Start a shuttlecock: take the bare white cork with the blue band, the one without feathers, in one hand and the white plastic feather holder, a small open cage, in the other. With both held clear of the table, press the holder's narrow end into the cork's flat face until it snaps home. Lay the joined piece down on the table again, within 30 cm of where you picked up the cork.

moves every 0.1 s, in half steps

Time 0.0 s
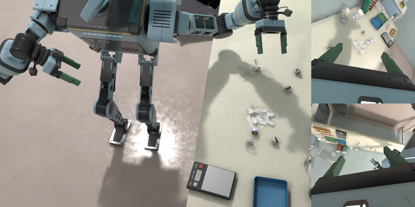C552 R412761488576565494482528594110e325781519 L596781525502560420411465471110e556808597

R500500500500500500497
R502502499498498500500 L498504493500502498500
R509506498494496500488 L494508484502504499492
R518512494487494503500 L486518467507508496500
R529516491479490503482 L478528449510514492486
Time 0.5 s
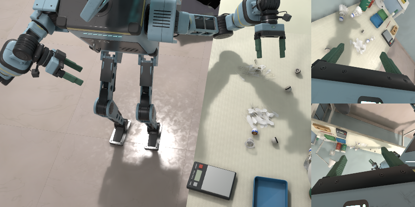C552 R414763487575566493479535591091e326782518 L593784520500563422409468474096e556808596

R536522488472486503500 L472538433513520489500
R541524486468484502490 L468542422516522487493
R543526486468484502500 L467544417516524487500
R543526486468484504489 L467544417516524487493
R543526486468484504500 L467546417516524487500
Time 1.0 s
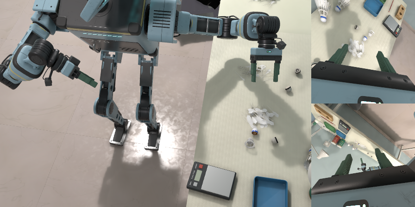C552 R426770484575564485464559573065e332786516 L585796498492574433402481491081e562804589

R543524486468484502489 L467544419516524485493
R543524486468484502500 L467544419516522485500
R543524486466484504489 L467544419516522487492
R543524486466484504500 L467544419516524487500
R542526488468484504489 L469544420516524487492
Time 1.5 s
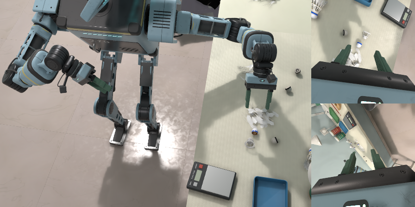C552 R438776480576561477453576545036e338790514 L576809475488584448401494512060e570794575

R543526486468484504500 L469544420516522487500
R543524486468484502488 L469544420516522487500
R542522488468484502500 L475546434511518488500
R538522489470486503500 L485548455506512493500
R529516493479490503500 L492542475502506499500
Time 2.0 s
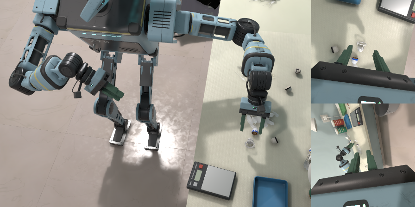C552 R448782477578556472446583516020e344793513 L570821459488591459404500527058e575782557

R520510495485492500500 L497528487
R511504497492496500500 L499514496
hold
R500500500 L500502500
hold
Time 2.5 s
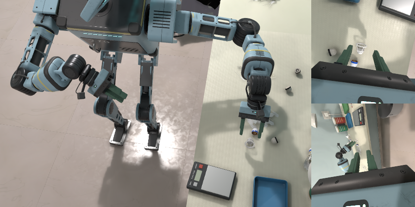C552 R451784476579554471446583509020e345794513 L569825457488591459404500528058e575781556

hold
L500504498
L501512494
L501526488
L501540482500498498500
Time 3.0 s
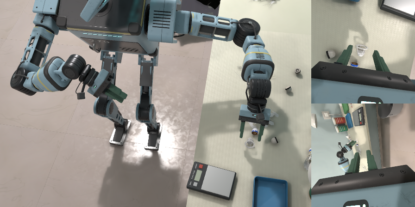C552 R451784476579554471446583509020e345794513 L569828456488591459404499527058e575780554

L499544481
L498540483
L499528487
L498514493
L499506498
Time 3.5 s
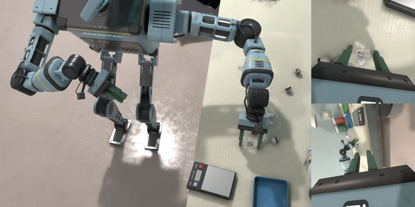C552 R451784476579554471446583509020e345794513 L569837452489591459404500526058e575777550

hold
hold
L500500500500500500478
hold
hold
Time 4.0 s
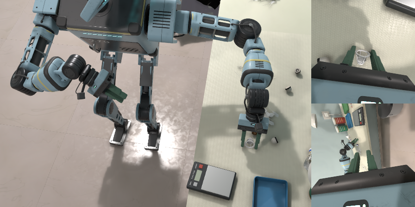C552 R451784476579554471446583509020e345794513 L569837452489591459404500526039e575777550

hold
hold
hold
R504502501 L500490500
R507506504500498500500 L498478500
R513510505500496498500 L491458502500504502500
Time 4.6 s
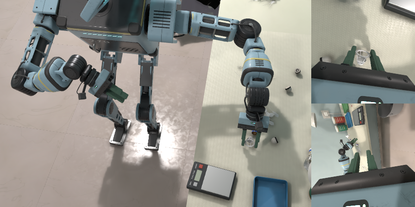C552 R452784477579554471446583508020e346795513 L569835452489591459404500526039e575777550

R517514506499496498500 L482446508500510502500
R526522511499494498500 L460452519498520500500
R533526515497492495500 L441470530496530499500
R539530516497492495500 L432482534496536499500
R541534517497490495500 L429488536496538501500
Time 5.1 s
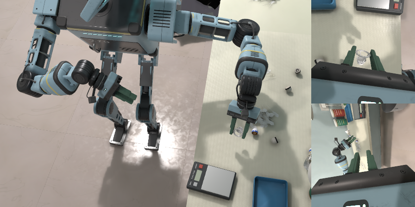C552 R461791480583551476448586503020e350800514 L555824458479589460413502550039e575782555

R544536515497490495500 L429490536498538501500
R546536516500490494500 L431492536498538501500
R545536518500490494500 L429492536496538501500
R543536517497490495500 L431492536496536499500
R543534517497490495500 L431490536498536500500
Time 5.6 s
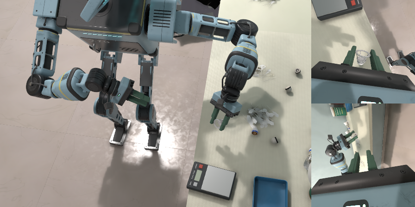C552 R472800484587546483453588497020e357807516 L538822468467588466434504575039e574786559

R543536517497490495500 L431492536498536501500
R543536517498490493500 L431492536498538501500
R543534517498492493500 L433492537496538501500e501492496
R542532515497492495500 L433492537496536501500
R540530512499492498500 L433492539496536501500
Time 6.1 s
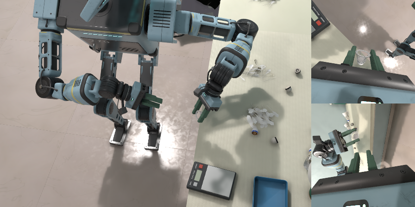C552 R485810489591541490458590491020e365812519 L517819479456587477466508594039e574785559

R535524507 L431490538496538499500
R530516503500498498500 L433490537498538500500
R523510500 L438492534498534501500
R517508498 L445494531498530501500
R511506499 L459494525498522500500
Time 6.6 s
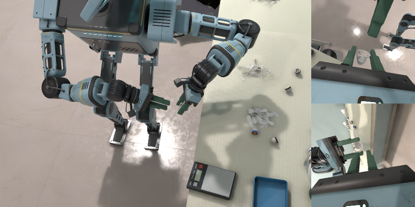C552 R492814490591540492459591490020e371813519 L500817488451586489498511599039e575781554

R506504500 L476496515498514500500
R502502499 L490498506
L498500501
hold
hold
R506502500
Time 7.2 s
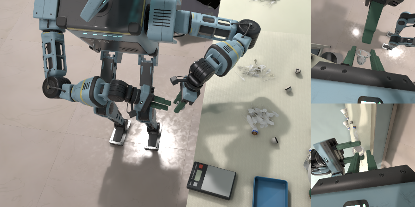C552 R492814490591540492459591490020e372813519 L498816489451586491502512599039e575780552

R511506499
R518508501499500498500
R525510500
R525512498
R523512498
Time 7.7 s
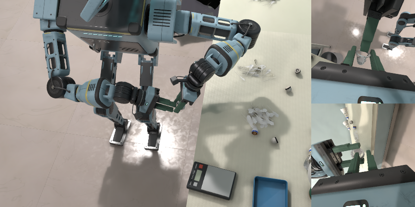C552 R498817489592539492460591490020e377814520 L498816489451586491502512599039e575780552

R523510498
R521508497
R515506500
R508504500
hold
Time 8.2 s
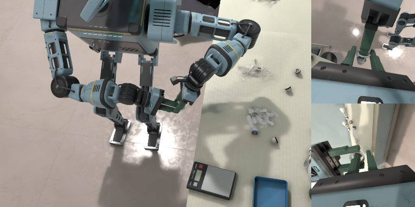C552 R502819489592539492460591490020e381813520 L498816489451586491502512599039e575780552

hold
R500500500500500500487
hold
hold
R502502500
hold
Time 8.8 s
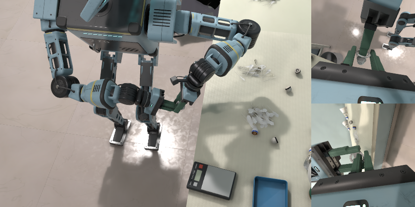C552 R502819489592539492460591490008e381813520 L498816489451586491502512599039e575780552

R500502500500500500497
hold
hold
L500498500500500500519
hold
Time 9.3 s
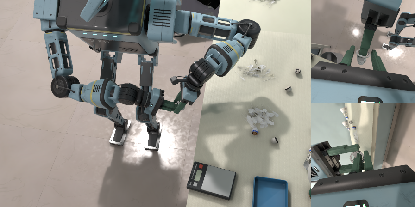C552 R502819489592539492460591490008e381813520 L498816489451586490501512599053e575780552

hold
hold
hold
L504494501
L508484500
L518470502
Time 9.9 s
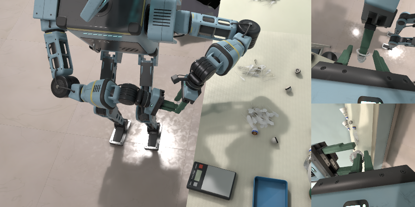C552 R502819489592539492460591490008e381813520 L499814489451586490502512599058e575780552

L528460503502498500500
L546466499502488500500
L562480493502476500500e496528534
L571496487504470501500e496528540
L574506486504466499500e495528538
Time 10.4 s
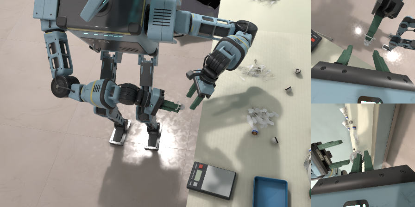C552 R502819489592539492460591490008e381813520 L515808488452586484483510598058e574787560

L572510483504464499500e494524533
L572512483504464499494e495518530
L572512485504466499500
L574510486504464499496
L574510486504464499500
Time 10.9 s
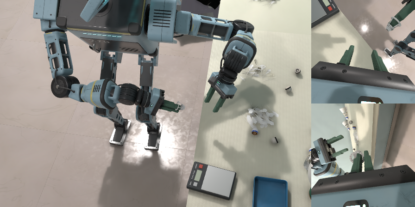C552 R502819489592539492460591490008e381813520 L533811484459587473454506589050e572792567

L572510485504466499494
L572510485504466501500
L574510486504464501500
L574512486504464499500
L574510486502464499500
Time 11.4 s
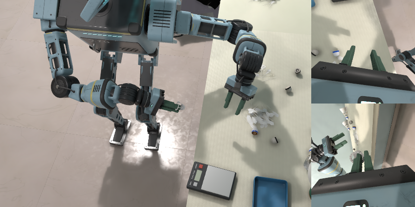C552 R502819489592539492460591490008e381813520 L555814480470589465425502567044e571794570

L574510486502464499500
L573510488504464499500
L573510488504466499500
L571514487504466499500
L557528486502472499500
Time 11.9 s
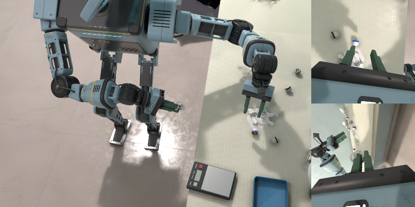C552 R502819489592539492460591490008e381813520 L575818476483590461408500539044e572793569

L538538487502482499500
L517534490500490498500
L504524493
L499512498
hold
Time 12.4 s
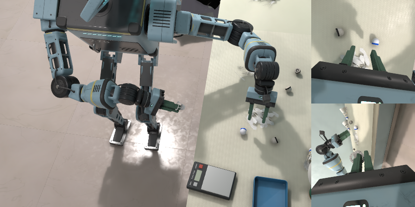C552 R502819489592539492460591490008e381813520 L578824474486591460406500533044e571793569

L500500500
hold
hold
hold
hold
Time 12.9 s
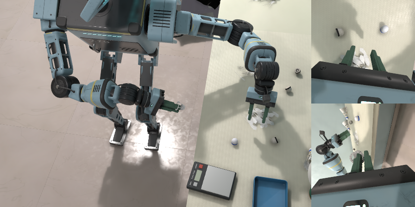C552 R502819489592539492460591490008e381813520 L578824474486591460406500533044e571793569

hold
L494502499498502501500
L489502495493502504500
L480504491486504507500
L470508486480506507500
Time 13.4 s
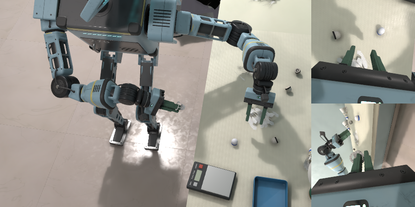C552 R502819489592539492460591490008e381813520 L575825473482587454406500535044e570796570

L463510482475508510500e484530521
L460510480472508514500
L457510481472508514500
L457508481472508512500
L461508482472508512500
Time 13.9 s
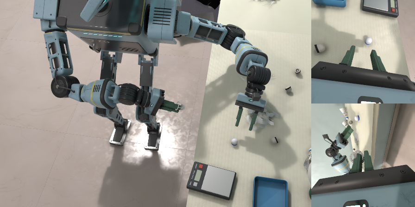C552 R502819489592539492460591490008e381813520 L564828467470570435409500542044e565806576

L467508485477508511500
L477506492484506506500
L487502495491502504500
L492500498
hold
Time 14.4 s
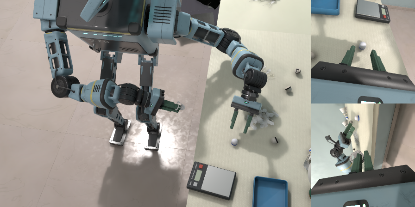C552 R502819489592539492460591490008e381813520 L559828466465561429410500545044e561812577

hold
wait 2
L498506493
L493512486
L488518474
L484524465498502500500
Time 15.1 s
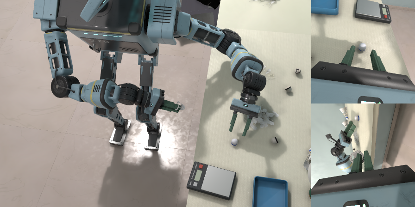C552 R502819489592539492460591490008e381813520 L558830463465561429410500544044e561812575

L486526467
L488522474500500500500
L492514483
L496506493
L499502498
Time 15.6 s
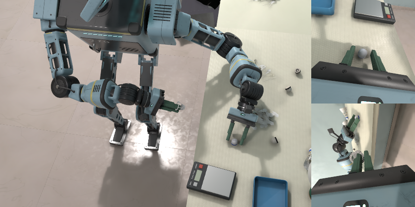C552 R502819489592539492460591490008e381813520 L555836456464560429411500545044e561813570

hold
hold
L500500500500500500478
hold
hold
hold
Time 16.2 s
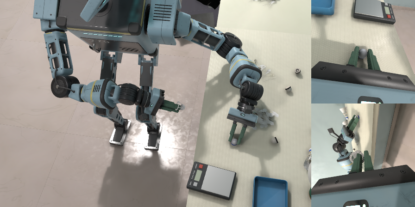C552 R502819489592539492460591490008e381813520 L555836456464560429411500545024e561813570

hold
hold
R500498498498498500500 L500490500500500500490
R501496496494498500500 L498478500500500500490
R501492494488500499500 L496460501501498502490
R501488490480498497500 L493446502504496507500
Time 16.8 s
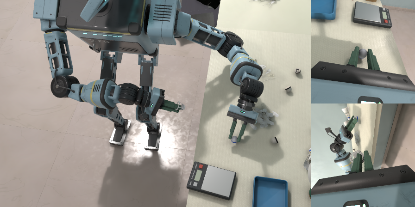C552 R502818488592538490461591485008e381813520 L554831456464560429410499544023e562811570

R500484485474498498500 L484448506511494515500
R500482484472498497500 L475458508517490523500
R500480484472498497500e499498498 L471468509520488528500
R501480482470498497500 L471476509520488528500
R501482482470498497500 L471480509520488528500
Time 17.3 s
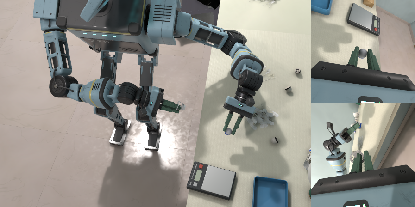C552 R503812483593531482465584458008e380811519 L547820459457563435410471533023e565807568

R501482482470498497500 L469480509520490528500
R500480484470498497500 L469478509520490528500
R500480484470498497500 L471480509518488527500
R500480484470498497500 L471480509518488527500
R500480484470498497500 L471480509520488528500
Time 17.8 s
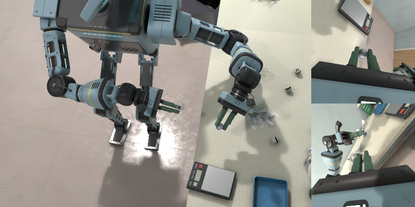C552 R503807478595522477468569435008e379808517 L539814461447561442418444516023e566805566

R502480484470498497500 L471478509520488528500
R502482484472498497500 L469478509520488528500
R501480486470496497500 L469478509520490528500
R500478484470496497500 L471480509520490528500
R500480484470498497500 L471480509520488528500
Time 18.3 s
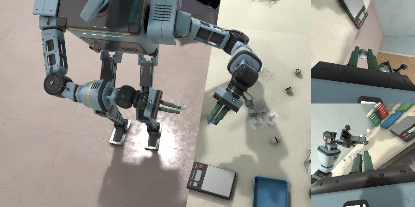C552 R503802474596512475472549418008e377803513 L531808464437557447436424495023e567804564

R500480485470498497500e496470484 L471478507518488525500
R500480485470498497500e494464484 L471478509518488525500
R500480485472498497500e499468487 L471478509520488528500
R501482488476498498500e501476490 L469478509519488530500
R501486490478498497500 L469478507520490528500
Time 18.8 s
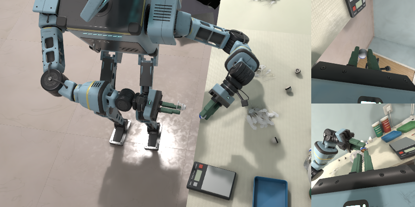C552 R503797470597502475475527407008e377795510 L522802466429549449459413473023e567804564

R500490494484498498500 L471478507520490528500
R501492496492500500500 L471478507518488527500
R500498498496500499500 L473480508516488525500
L478480507515490520500
L484486504511494515500
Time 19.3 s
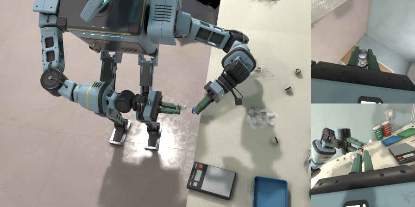C552 R503796469597499475476521405008e377793509 L516796468424541450482412456023e567804565

L489492503506496510500
L496498501503498505500
hold
L500500500
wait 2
L498500501
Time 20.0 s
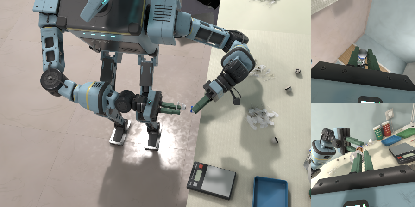C552 R503796469597499475476521405008e377793509 L515796468423540450485413454023e567804565

L493500502
L489498503501502502500
L482498506
L480498505500502502500
L482498506500502502500
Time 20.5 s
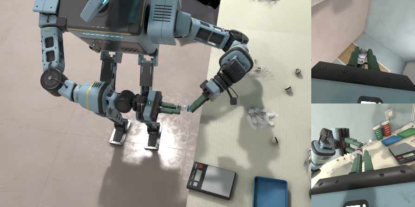C552 R503796469597499475476521405008e377793509 L511795469422539451486413453023e567805565

L488500505
L493500502
L496500501
hold
hold
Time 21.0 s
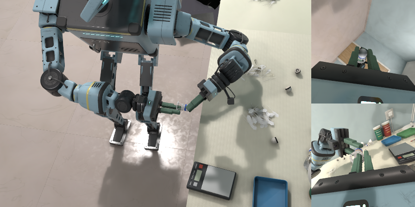C552 R503796469597499475476521405008e377793509 L509795470422539451486413454023e567805565

hold
R502500499 L498500500
R504500499 L496500501
R506500500 L493500502
R509500498 L491500504
R513500497 L486500505
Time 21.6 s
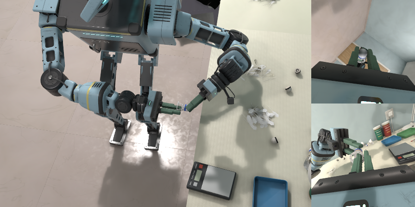C552 R503796469597499475476521405008e377792509 L509795470422539450486413453023e567805565

R515498498 L482500506
R519498497 L480500507
R521500497 L475500508
R523500498 L473500510
R525500498
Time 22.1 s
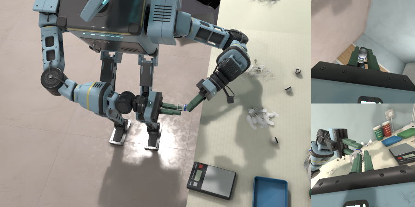C552 R504796469597499476477521405008e378791508 L509795470424539448487413453023e567805566

L473500510
hold
hold
R521500499 L475500508
R518500501
R514500501 L482502506
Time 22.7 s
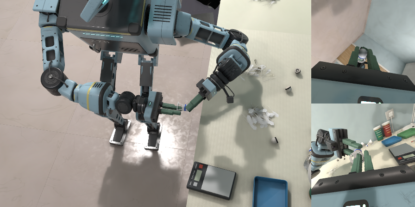C552 R504796469597499476477521405008e378791508 L509795470424539449487413453023e567805566

R512500503 L486502505
R508500502 L493500502
R501498502 L498500500
R500500502 L500500498
R498500501 L502500499
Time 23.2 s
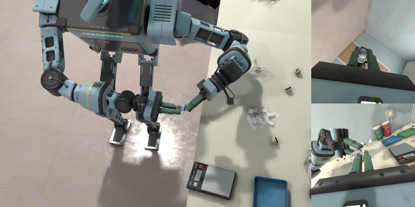C552 R503796469597499475476521405008e377793509 L509795470421539452486413453023e567805565

hold
hold
R498500500500500500507
hold
L502500499
hold
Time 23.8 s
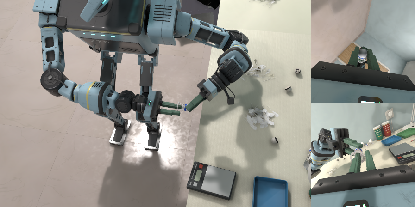C552 R503796469597499475476521405015e377793509 L509795470422539451486413453023e567805565

R498500501
R493500502
R484500504
R467500508 L502502499501498502500
R451500513500500500504 L506506500505492503500
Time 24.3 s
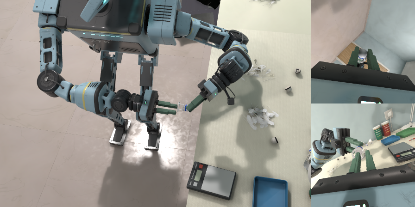C552 R498796471597499475476521405015e373795509 L509795470422538450488413452023e566805565

R436494517 L515512498511486507500
R424490522500500500513 L521518497514482512500
R420484523 L524522496517478515500
R422480524 L526522494521474514500
R439480520 L528524495521472514500
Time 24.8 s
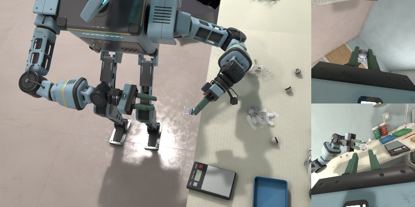C552 R477792476597500475475521405030e353799513 L516801469429539442508422438023e565806571

R464488514 L528524495519474515500
R486494505 L530524495519474515500
L530524495521474516500
R500500500 L528524495521474516500
L528524495519474515500
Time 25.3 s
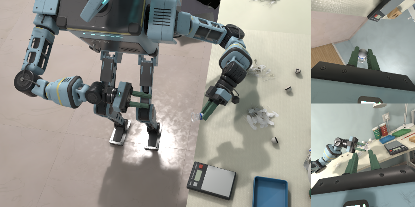C552 R474791478597499475476521405030e348798514 L524807467438541433535438430023e564807577

L530526497521474514500
L530526497521474514500
L528526495519474515500
L528524495519472515508
L530524497521474514500
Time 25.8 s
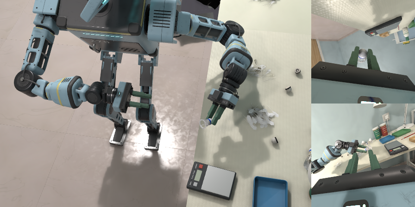C552 R474791478597499475476521405030e348798514 L531814466449546427558456432023e564805581

L530524497521474514500
L528526497519474515500
L528526497519474515500
L530526497521474516500
L530526497521474516500
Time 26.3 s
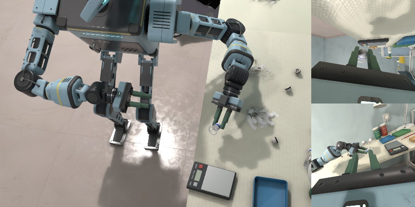C552 R474791478597499475476521405030e348798514 L540821465461555426580481444024e565803582

L529526499521474514500
L527528499519474513500
L525540498517478513500
L519550499514482510500e502496499
L510546501509490506500
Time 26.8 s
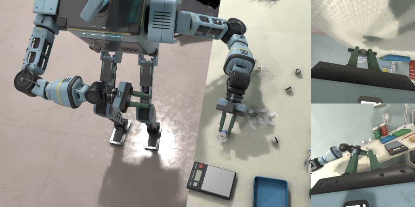C552 R474790478597499475476521405030e348798514 L546832465469563429591499459024e566801581

L504536501
L502522500
L500510500
hold
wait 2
L500502500
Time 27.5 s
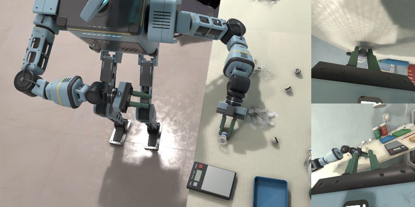C552 R474791478597499475476521405030e348798514 L546836465469563429592500460024e565802581

L500506500500500500520
hold
hold
hold
L495504503
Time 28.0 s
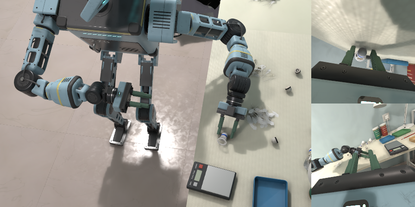C552 R474791478597499475476521405030e348798514 L547836465469563428592499460043e565803581

L497500505
L501496511
L507484520
L512470528
L514452533
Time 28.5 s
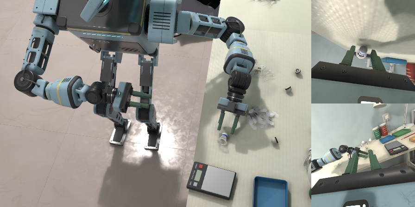C552 R474791478597499475476521405030e348798514 L548833469469563429592500460044e564802585

L516436535
L514434533
L512440526
L508460517
L504476509
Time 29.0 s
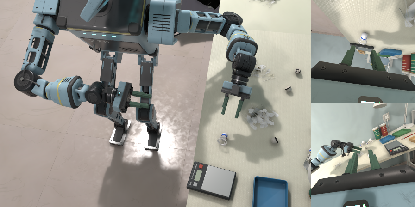C552 R474791478597499475476521405030e348798514 L551818477469563429591499460044e564799591

L501488504
hold
hold
hold
hold
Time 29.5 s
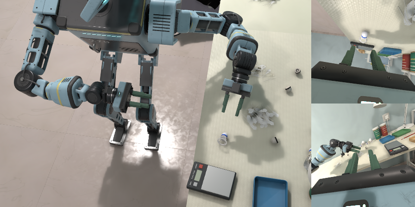C552 R474791478597499475476521405030e348798514 L551816478469563429591499459044e564799591

hold
hold
hold
hold
hold
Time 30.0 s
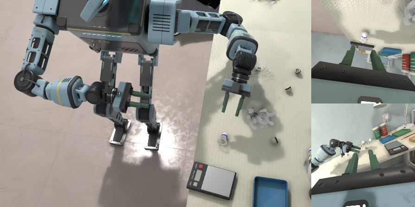C552 R474791478597499475476521405030e348798514 L551816478469563429591499459044e564799591

done
